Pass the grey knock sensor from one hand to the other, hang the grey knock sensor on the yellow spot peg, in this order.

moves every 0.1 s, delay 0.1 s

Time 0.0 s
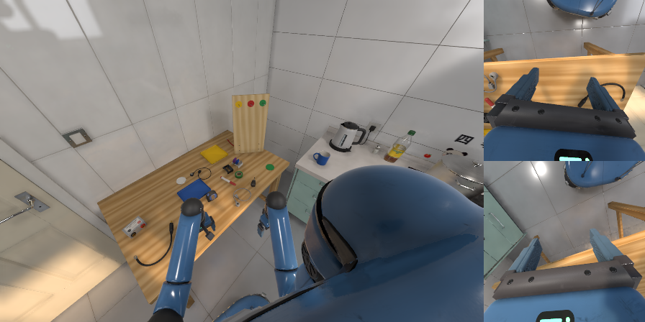C544 R527689330500600500416500446094e533655254 L450689323500600500416500446094e445647246

hold
R497500506
R492499515501501501491
R485499526503501501500
R478500535503502501482
R474502541503502502500
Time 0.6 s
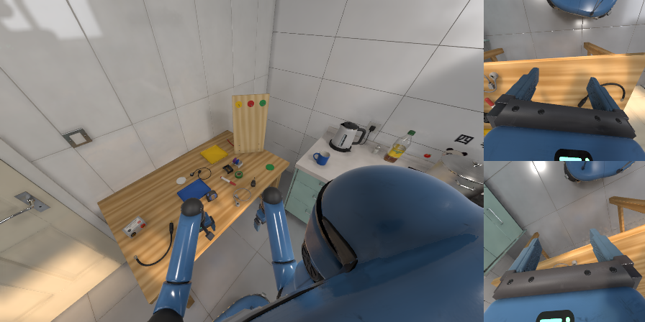C544 R523689339499600503415501447094e533656260 L450689324500600500416500446094e445647246

R472504543503502502478
R471508541502503502500
R471512540502503502491
R473516539502502501500
R474520537501502500491
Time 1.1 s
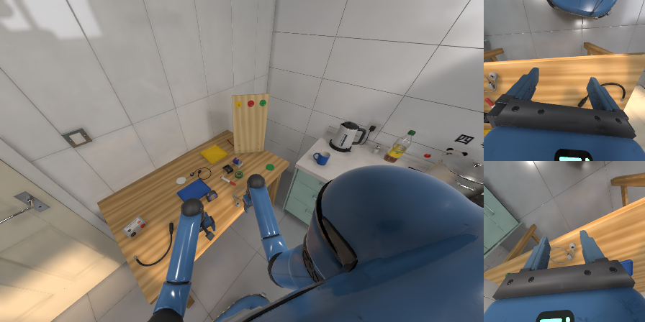C544 R507693362497600506413500451059e529655281 L450689323500600500416500446094e445647246

R475525536500503500500
R477529535500503501500
R479530532501502501500
R480529529501502500500
R484524524501503500500
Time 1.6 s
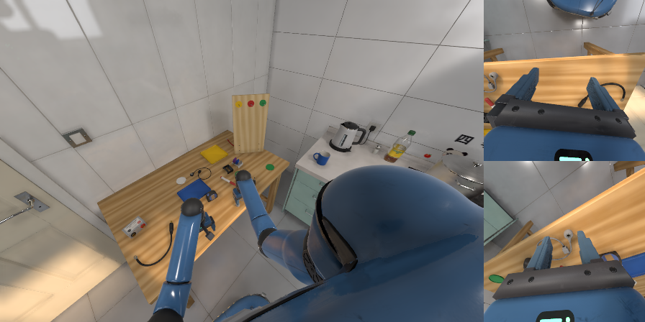C544 R494708381497600506411500455050e522649299 L450689323500600500416500446094e445647245

R488516517
R494508509501501501500
R498503503
hold
hold
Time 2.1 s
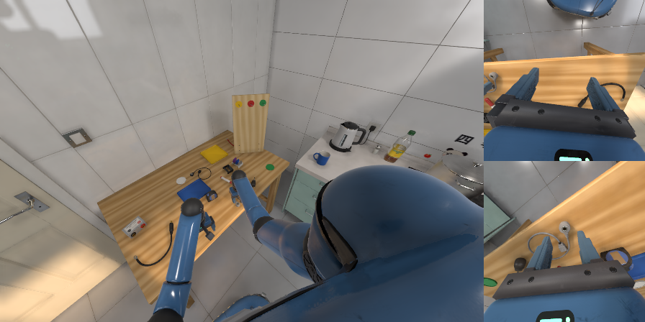C544 R490715387496600507410500457050e518643308 L450689323500600500416500446094e445647245

R501501500500500500492
R500507499500499500500
R500514498
R500520497500499500500
R501521498
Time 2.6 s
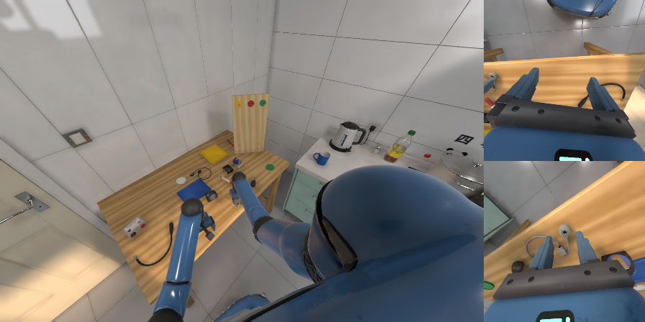C544 R490719387496600507410500456042e517643309 L450689323500600500416500446094e445647246

R501519499500499500500
R500517499
R500515500
R500512500
R500506500
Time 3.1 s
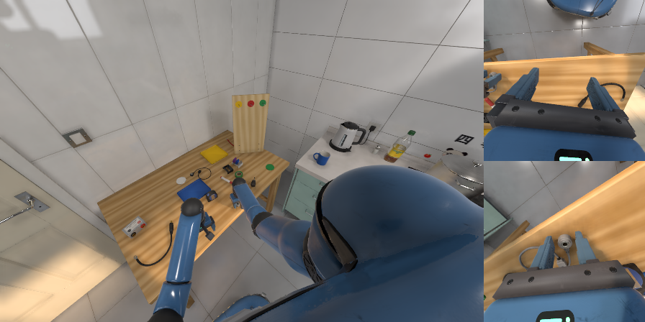C544 R490729386496600507411500455042e516641312 L450689323500600500416500446094e445647246

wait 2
R500500499
hold
R500500500500500500460
R500500500500500500460
R500499500500500500460
hold
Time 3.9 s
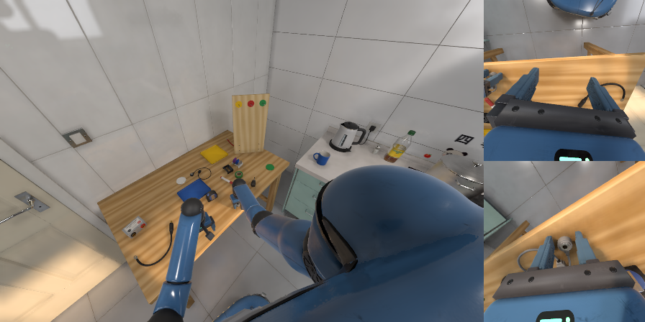C544 R490730386496600507411500455042e516641313 L450689323500600500416500446094e445647246

R500500500500500500472
hold
hold
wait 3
R500489500 L500498499500498497500
R499478499500501501500 L501496499500495493495
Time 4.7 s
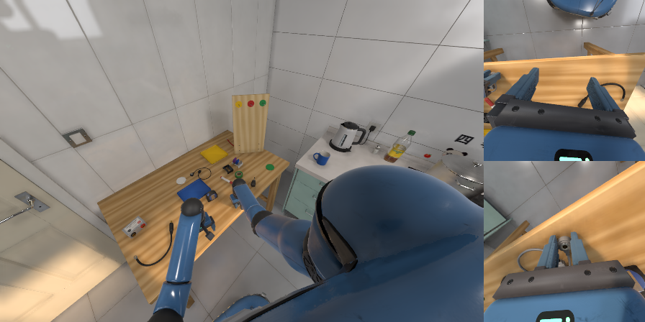C544 R490730387496600507411500455027e516641313 L450689324500600500416500446094e445647246

R493471497498505504500 L500495498500492490500
R487470494494509507500 L500494498500490488490
R483471493493511510500 L500492498500489486500
R481473492492512511500 L501490498500489485495
R480473491492512511500 L501489498500489485500
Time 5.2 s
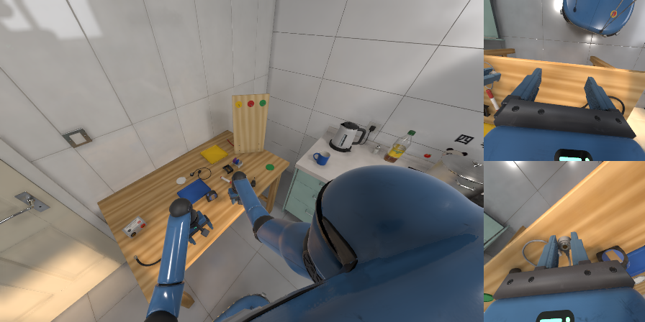C544 R485716385487599502407488466027e518643309 L450686323520598501427515433084e441648245

R480471492492512511500 L500488497499489485495
R481471490491512512500 L499487496499489485500
R480469490491512512500 L498485496499489485495
R480469489491511511500 L498484496498489485500
R480468488490511511500 L498483496498489485495
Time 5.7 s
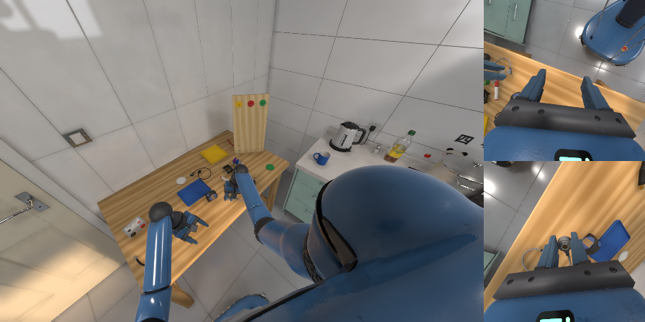C544 R474700380465593492407465493027e519644308 L450679321546589507450532420069e436649241

R481467487489510511500 L497482496498489485500
R482467486489510511500 L496481495498489485494
R482466485489510511500 L495480494498490485500
R482465484488509510500 L495479494498490485495
R482464482487509510500 L494477494498490485500
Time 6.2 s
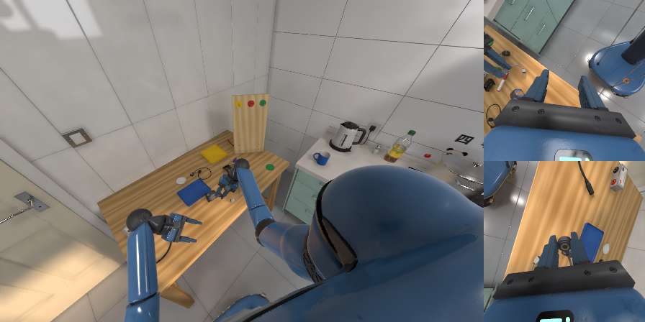C544 R463682372445582484417448519027e520645306 L448669319567573515478539410058e432650237

R483464481487508510500 L493477494498490484495
R484465479486507510500 L492476493498490484500
R485465478485507509500 L491475493497490485495
R485464477485507508500 L491475492497491484500
R486464475485506508500 L490474492497491484495
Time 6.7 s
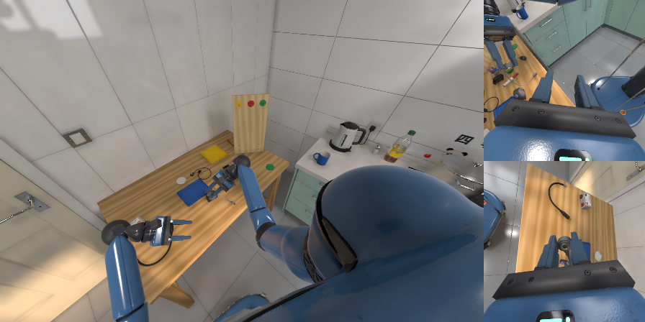C544 R454662362428565475432442546027e520647303 L444655315581552527508536407043e430652231

R487466473484505507500 L489473491497491484500
R487466472483504507500 L488472491497491484495
R488466471483503506500 L487472490497491484500
R489468470482502505500 L486471490497491484495
R490469469482501505500 L486471490497492484500
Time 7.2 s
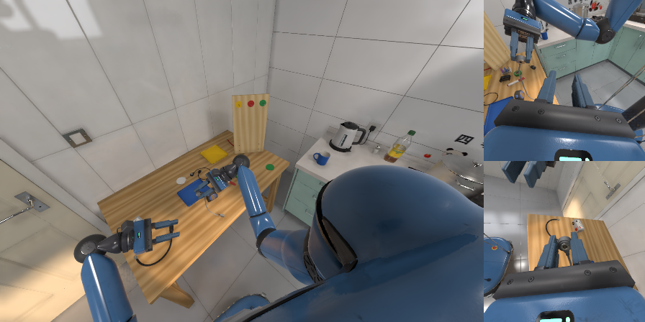C544 R446643347418546466445452568027e520649299 L437640310587528540534524409033e428653226

R491469469482501504500 L485471489496492484500
R491470467482501503500 L485471489497492484500
R492471466482500503500 L486473490497494485500
R493472466482499503500 L489479492498495488500
R493474466482498502500 L493486495499497493500
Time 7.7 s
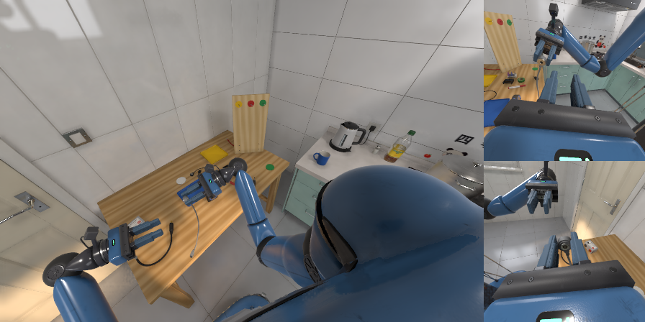C544 R441626329415527455449475582027e520651293 L429625305585505552552505414028e428654221

R493476467482498501500 L497493498499499496500
R494478469484498501500 L499498500
R496483476488498501500 L500500500500500500500
R498489484492498500500
R499494492496499500500
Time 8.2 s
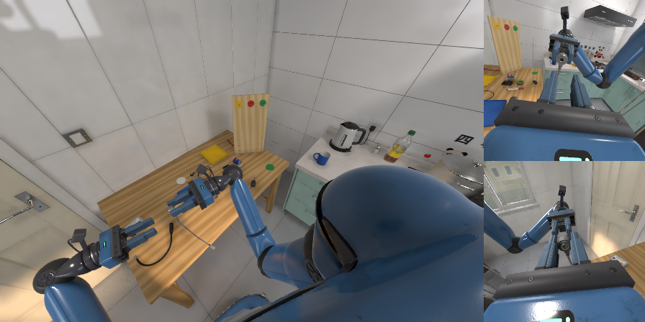C544 R437614312416510447446499584027e520653286 L427621303584500554554500416028e429654220

hold
hold
hold
L506500504
L513500509501499500500
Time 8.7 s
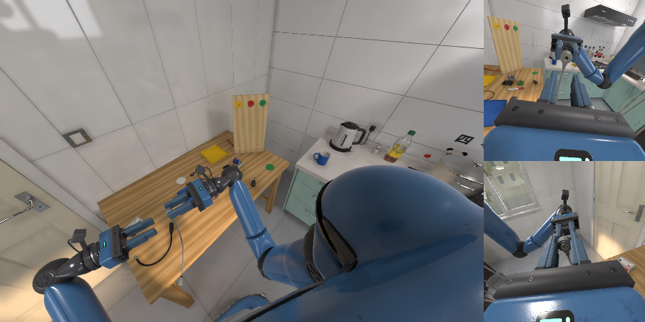C544 R437613310416508446446502584027e520653285 L427621303584500554554500416028e429654220

L518500511
L520500512
L518500512
L515499510
L512499508
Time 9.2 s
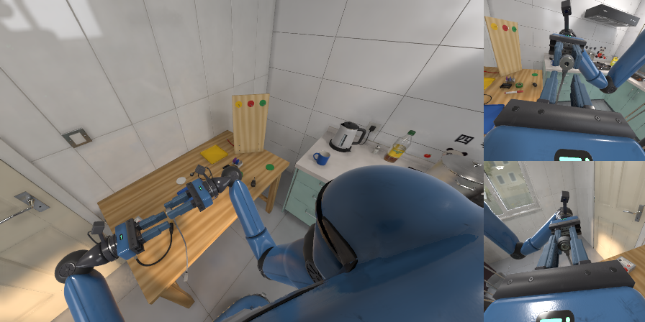C544 R437613310416508446446502584027e520653285 L436621309584500555555501416028e431654220

L510500506
L506500503
hold
hold
L500500500500500500472
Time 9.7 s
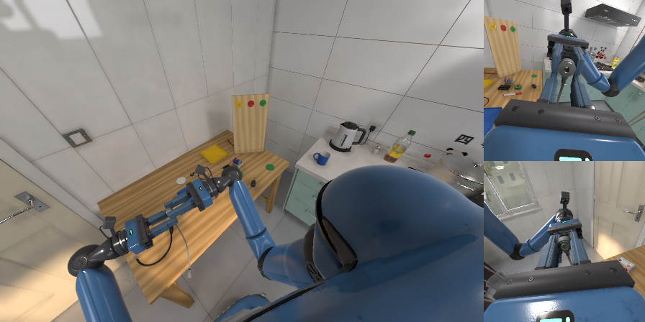C544 R437613310416508446446502584027e520653285 L440621312584500555555501416028e432654220

hold
hold
hold
hold
hold
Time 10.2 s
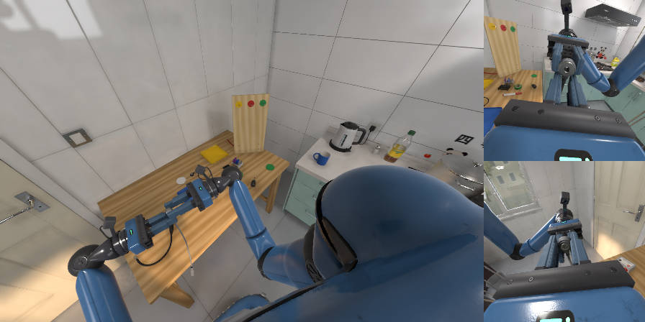C544 R437613310417508446445502584027e520653285 L440621312584500555555501416010e432654220

hold
hold
R500500500500500500518
hold
hold
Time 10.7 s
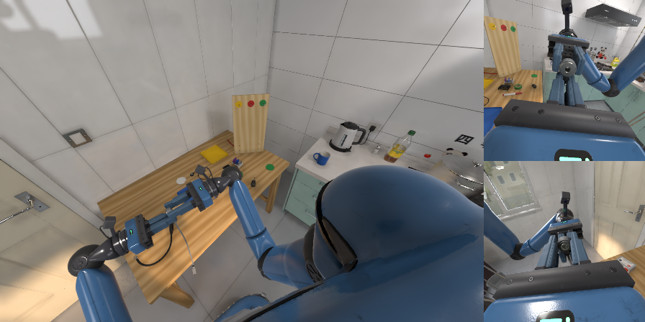C544 R437613310417508446445502584027e520653285 L440621312584500555555500416009e432654220

hold
hold
hold
R504499503
R513499508
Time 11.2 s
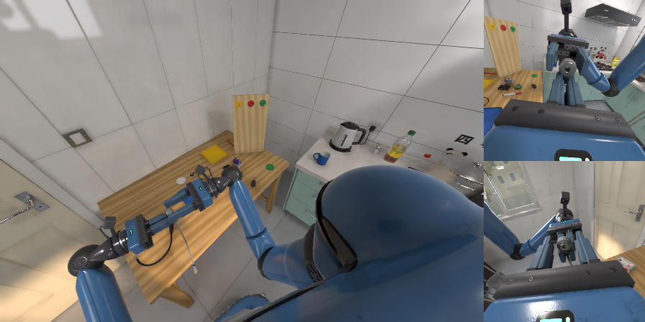C544 R437613310417508446446502584045e520653285 L440621312584500555555501416009e432654220

R523500514
R532500521
R537499525
R538499526
R534500522
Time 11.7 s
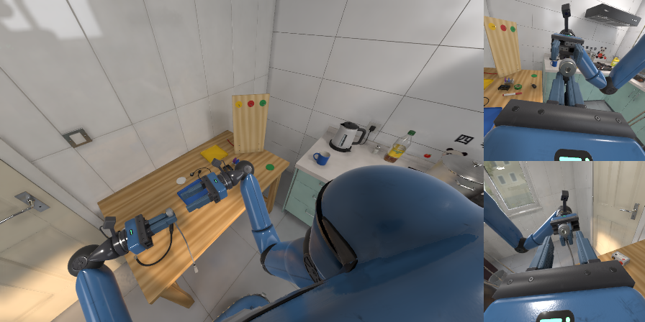C544 R451613319416508446446502584045e523652289 L440621312584500555555501416009e432654220

R524500515
R514500509500500500500
hold
hold
hold
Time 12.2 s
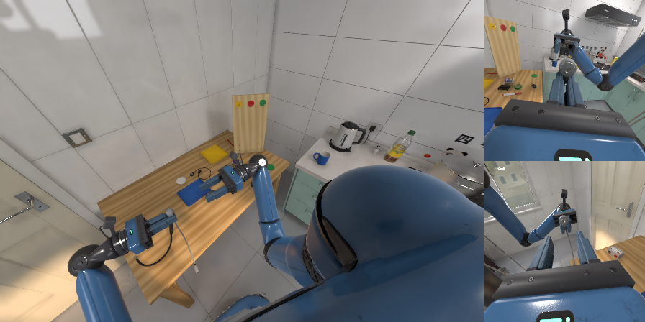C544 R462613327416508446446502584045e526651293 L440621312584500555555501416009e432654220

hold
hold
B502496499
B504490496
B507483493
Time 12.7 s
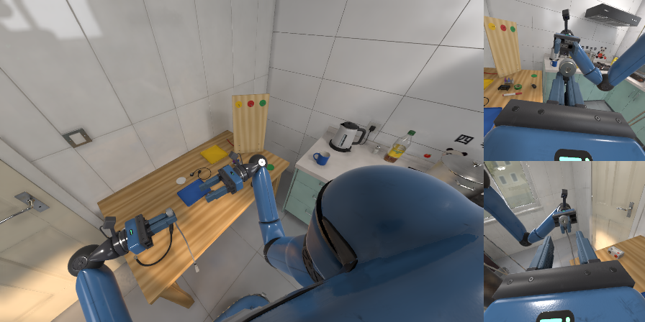C544 R462613327416508446446502584045e526651293 L440621312584499555555501416009e433654221

B510477491
B513470489
R503501504 B515464486
B517458483
B519453482
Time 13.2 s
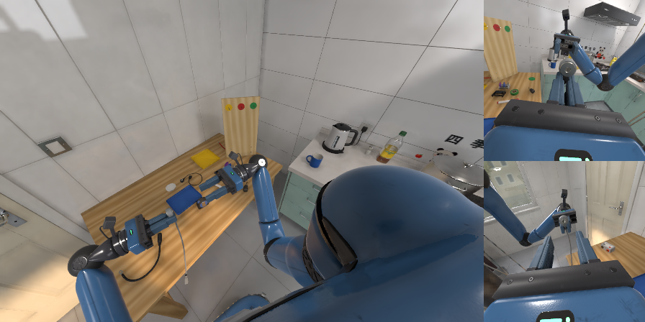C544 R462613327416508446446502584045e527651293 L440621312584499555555501416009e433654220

B521449480
B522445478
B523441477
B525438476
B526437475
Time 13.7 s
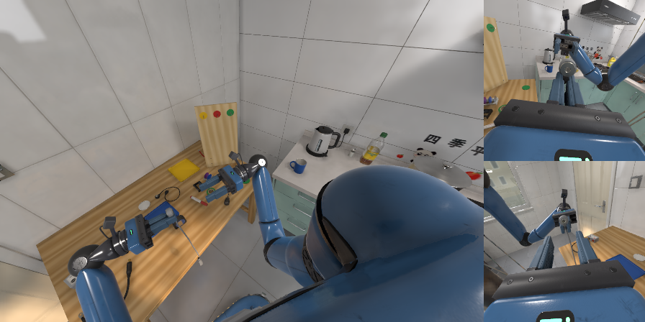C544 R462613327416508446446502584045e527651293 L440621312584499555555501416009e433654220

B526435475
B526435475
B526435475
B526436475
B525438476
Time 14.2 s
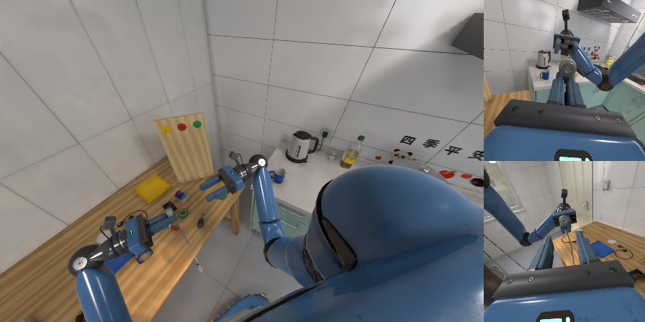C544 R462613327416508446446502584045e526651292 L440621312584500555555501416009e432654220

B524441477
B523443478
B521447479
B519452481
B518457483
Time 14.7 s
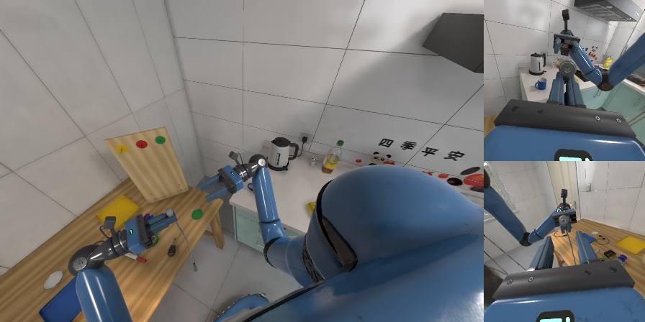C544 R462613326416508446446502584045e526651292 L440621312584500555555500416009e432654219

B516463485
B513469488
B510475490
B508482493
B505488495
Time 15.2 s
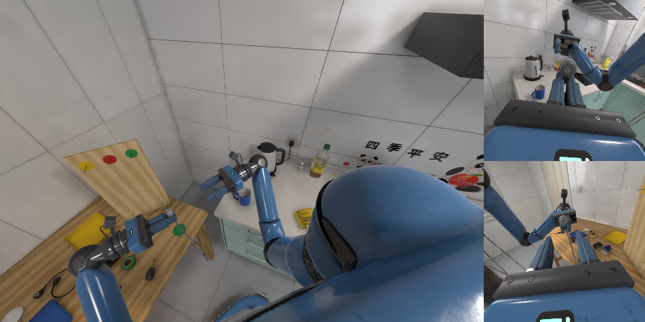C544 R462613326416508446446502584045e526651292 L440621312584500555555500416009e432654219

hold
hold
hold
hold
hold
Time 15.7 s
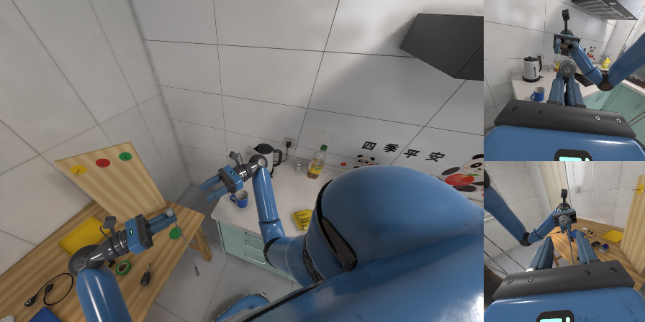C544 R462613327416508446446502584045e526651293 L440621312584500555555501416009e432654220

hold
hold
hold
hold
hold
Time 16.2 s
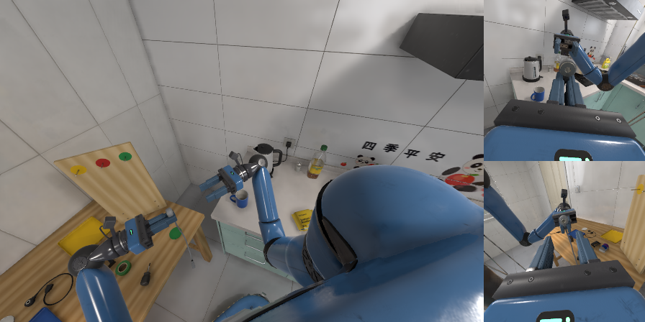C544 R462613326416508446446502584045e526651292 L440621312584500555555501416009e432654220

hold
hold
hold
L493500503499496500500
L484499505499492500500
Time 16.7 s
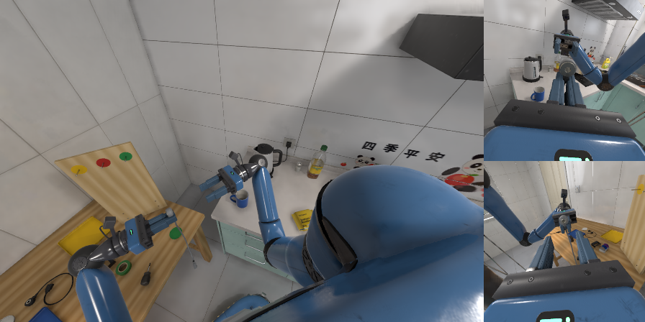C544 R462613327416508446446502584045e526651293 L440621312584500555555501416009e432654220

L475498507499488501500
L468499510498485501500
L464499511497483500500
L462499511497482500500
L462499511497482501500
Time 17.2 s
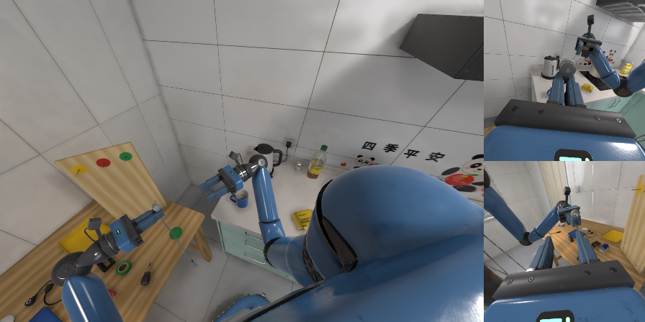C544 R462613327416508446446502584045e526651293 L426621317569503573573498431009e431654219

L462499510497482501500
L461499509498482500500
L460500509498482500500
L459500508498482500500
L459500507498481501500
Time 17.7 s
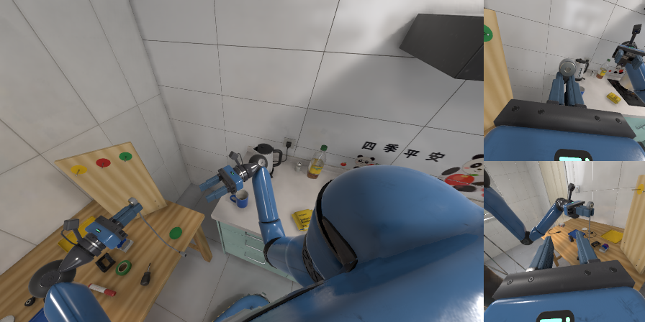C544 R462613327416508446446502584045e526651293 L404621323540507591591496460009e430654219

L459501507497481501500
L459500506497482500500
L459500506498482500500
L459500505499482501500
L459500505499481501500
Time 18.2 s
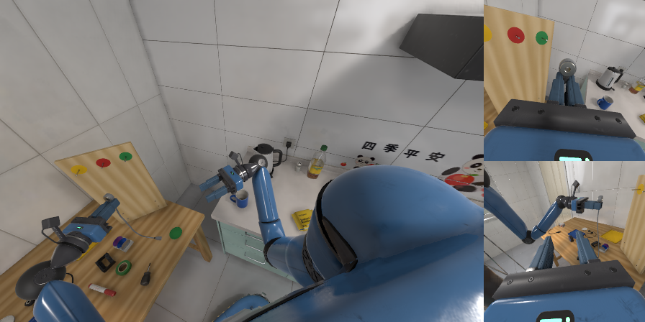C544 R462613327416508446446502584045e526651293 L381621327507512599600496493009e427654221

L458500504498481501500
L458500504498482501500
L460500504499482501500
L462501503499482501500
L464501502499484501500
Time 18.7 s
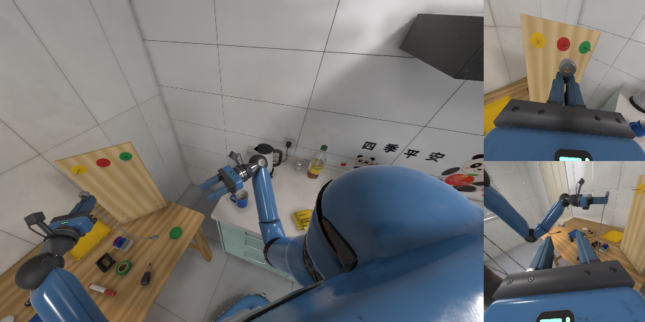C544 R462613327416508446446502584045e526651293 L358621329473514595596498527009e423652225

L473501502499488500500
L482501501499492500500
L492500500500496500500
hold
L501500500
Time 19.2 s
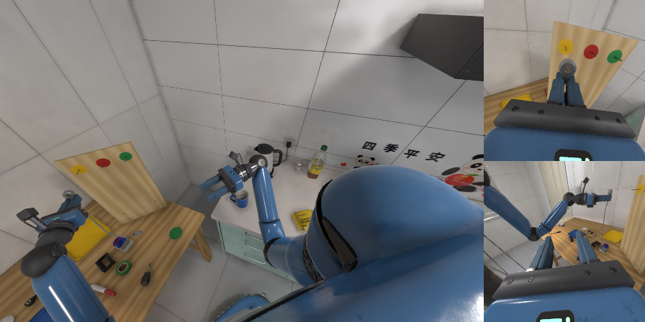C544 R462613327416508446446502584045e526651293 L345622330455515588589499546009e421651228

hold
L500500501
L496500508500499500500
L492501517
L488502524
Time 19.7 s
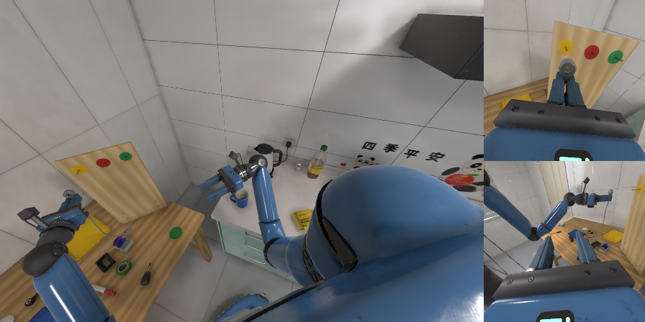C544 R462613327416508446446502584045e526651293 L344622332454515588589499546009e420650229

L485503529
L486503527500499500500
L488502522
L491502517
L493501513
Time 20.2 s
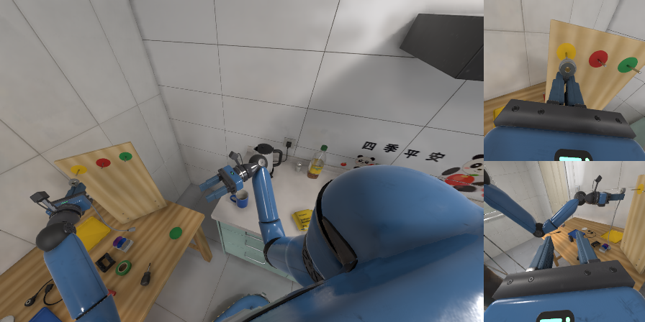C544 R462613327416508446446502584045e526651293 L337623346454515587588499547009e413645239

L496500507
hold
hold
hold
hold
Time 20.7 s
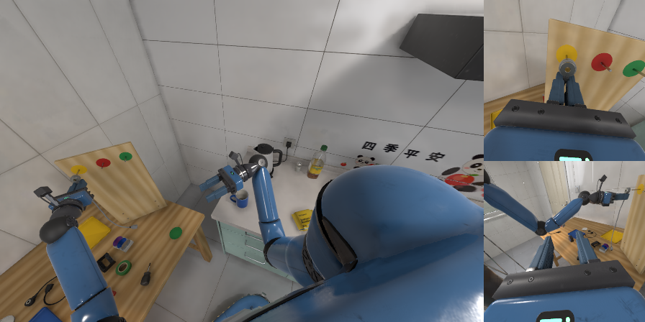C544 R462613327416508446446502584045e526651293 L335624350453515587588499547009e411643242

hold
hold
L500500499
hold
hold
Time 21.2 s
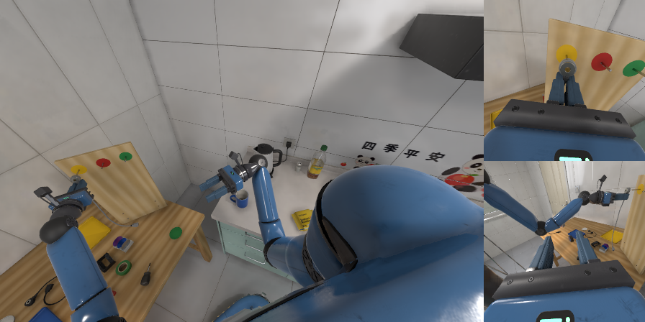C544 R462613327416508446446502584045e526651293 L335624349453515587588499547009e411643241

hold
hold
hold
hold
hold
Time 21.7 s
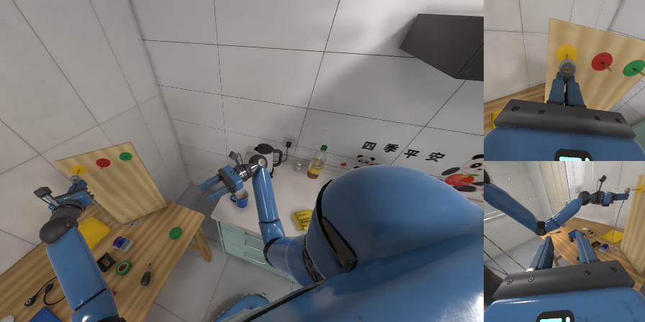C544 R462613327416508446446502584045e526651293 L335624349453515587588499547009e411643241

hold
hold
hold
hold
hold
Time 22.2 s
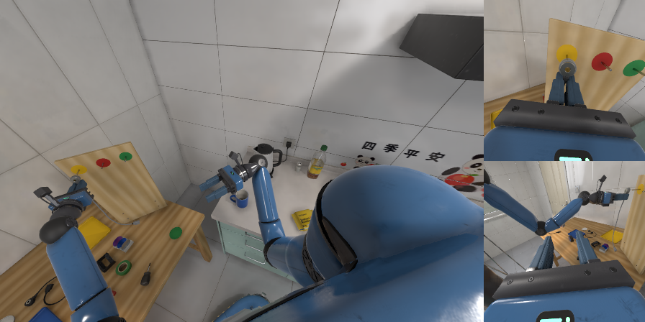C544 R462613327416508446446502584045e526651293 L335624349453515587588499547009e411643241

hold
hold
hold
hold
hold
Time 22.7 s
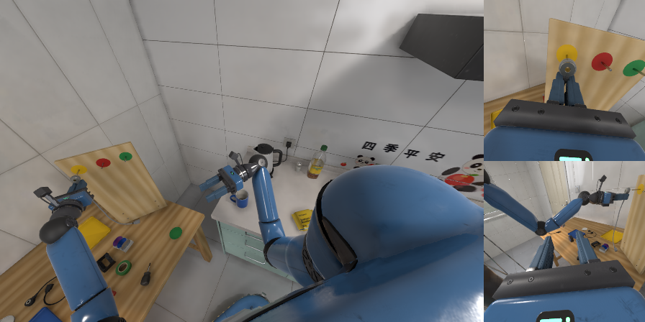C544 R462613327416508446446502584045e526651293 L335624349453515587588499547009e411643241

hold
hold
hold
hold
hold
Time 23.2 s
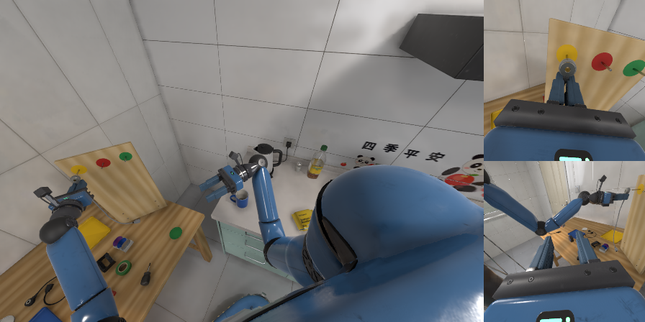C544 R462613327416508446446502584045e526651293 L335624349453515587588499547009e411643241

hold
hold
hold
hold
hold
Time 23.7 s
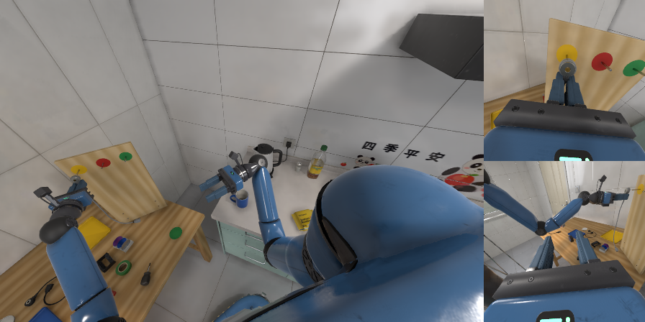C544 R462613327416508446446502584045e526651293 L335624349453515587588499547009e411643241

hold
hold
hold
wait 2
L500499500
L499499502
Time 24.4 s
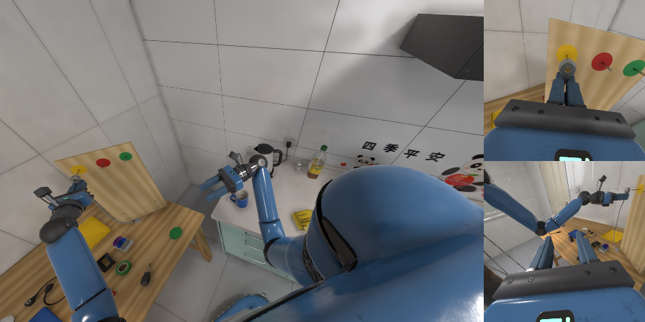C544 R462613327416508446446502584045e526651293 L335624349453515587588499547009e411643241

L499499503
L498500504
L498500504
L498500504
L498500504
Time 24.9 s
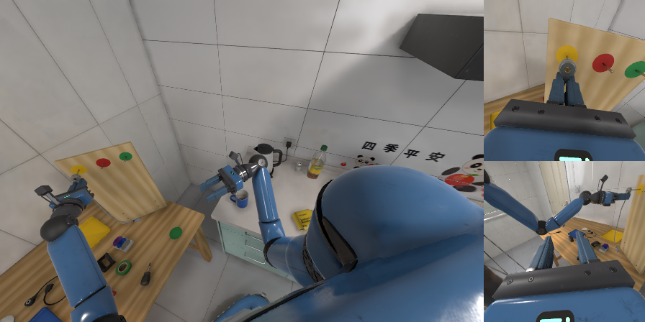C544 R462613327416508446446502584045e526651293 L334624351453515587588499547009e411642243

L498500505
L498500505
L498500504
L497500504
L497500505
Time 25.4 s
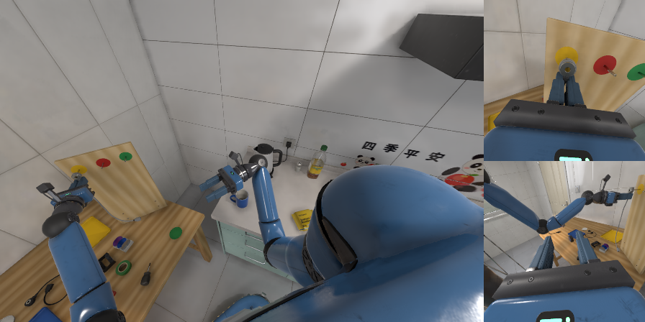C544 R462613327416508446446502584045e526651293 L333624354453515587588499547009e409641245

L498500505
L498501504
L498500504
L497500505
L497500505
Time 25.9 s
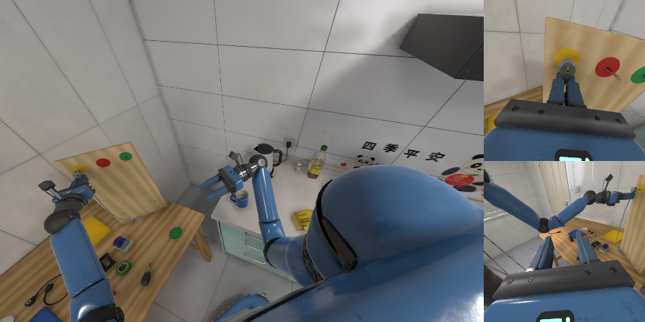C544 R462613327416508446446502584045e526651293 L331625356453515587588499547009e408639247

L498500504
L498501504
L498501504
L498501504
L498501504
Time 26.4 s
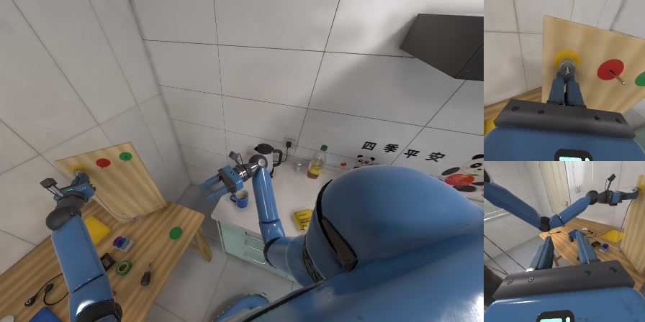C544 R462613327416508446446502584045e526651293 L330625359453515587588499547009e407637249

L499501502500500500500
hold
hold
L500500500500500500524
hold
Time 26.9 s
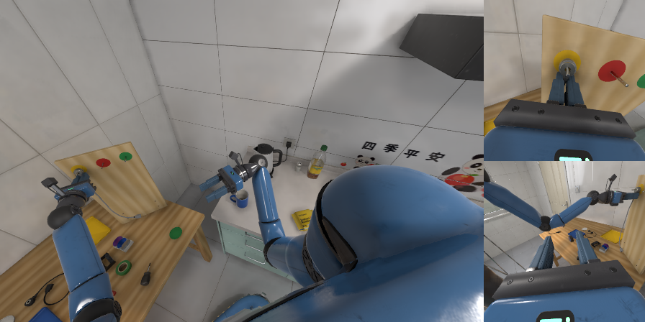C544 R462613327416508446446502584045e526651293 L329625360453514587588499547009e406637249

hold
hold
hold
hold
hold
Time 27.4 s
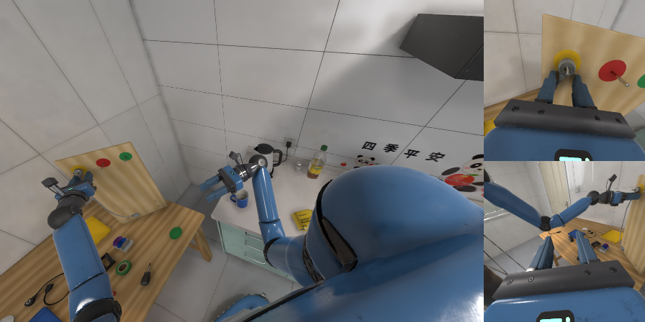C544 R462613327416508446446502584045e526651293 L329626360453514587588499547033e406637249

L503499494
L507498488
L510496482
L512495478
L515495472
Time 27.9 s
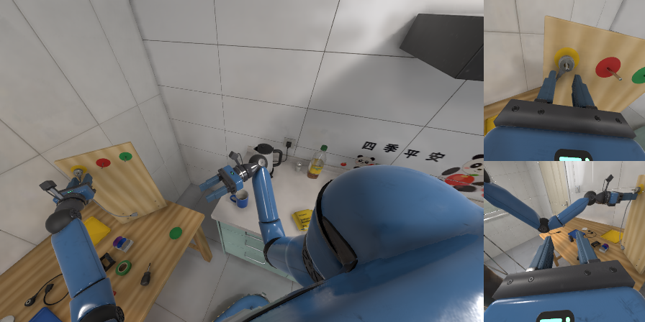C544 R462613327416508446446502584045e526651293 L332625355453514587588499547033e409640246

L518494467
L518494467
L517494469
L513496476
L509497484
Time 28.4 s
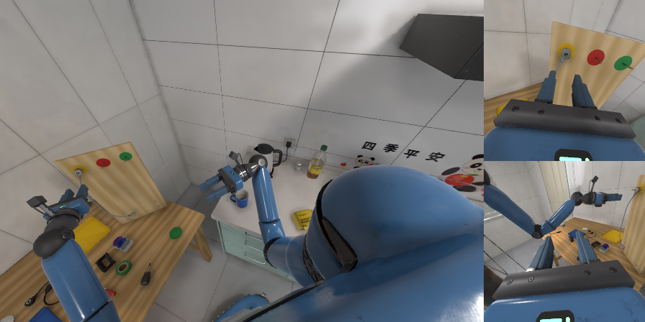C544 R462613327416508446446502584045e526651293 L341622339453514587588499548033e417648234

L505498492
hold
hold
hold
hold
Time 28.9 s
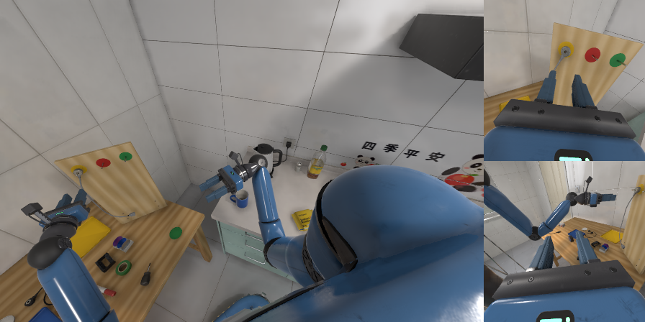C544 R462613327416508446446502584045e526651293 L343621334453514587588499547033e419650231

hold
hold
hold
hold
hold
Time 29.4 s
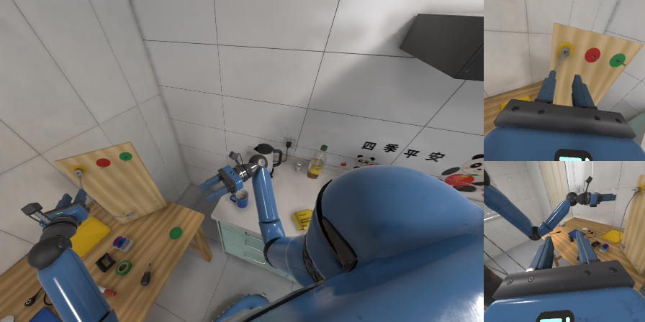C544 R462613327416508446446502584045e526651293 L343621334453514587588499547033e419650231

hold
hold
hold
hold
hold
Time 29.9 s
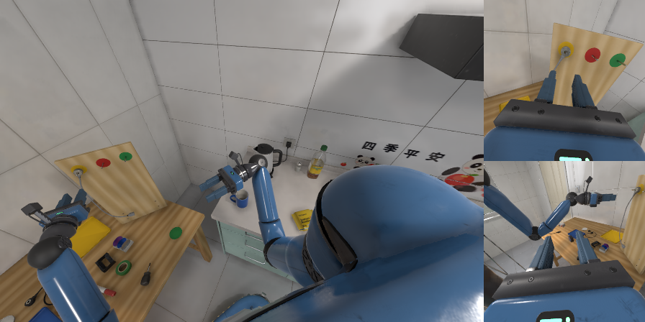C544 R462613327416508446446502584045e526651293 L343621334453514587588499547033e419650231

hold
hold
hold
hold
hold
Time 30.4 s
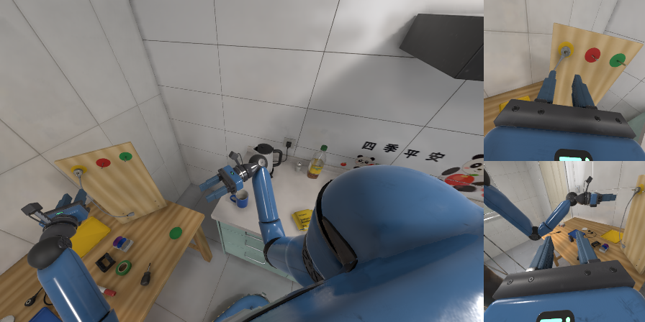C544 R462613327416508446446502584045e526651293 L343621334453514587588499547033e419650231

hold
hold
hold
hold
hold
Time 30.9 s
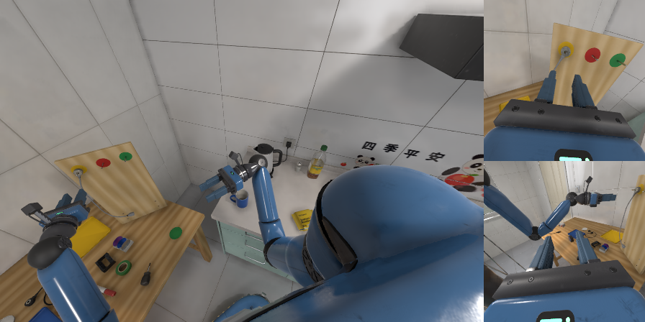C544 R462613327416508446446502584045e526651293 L343621334453514587588499547033e419650231

done
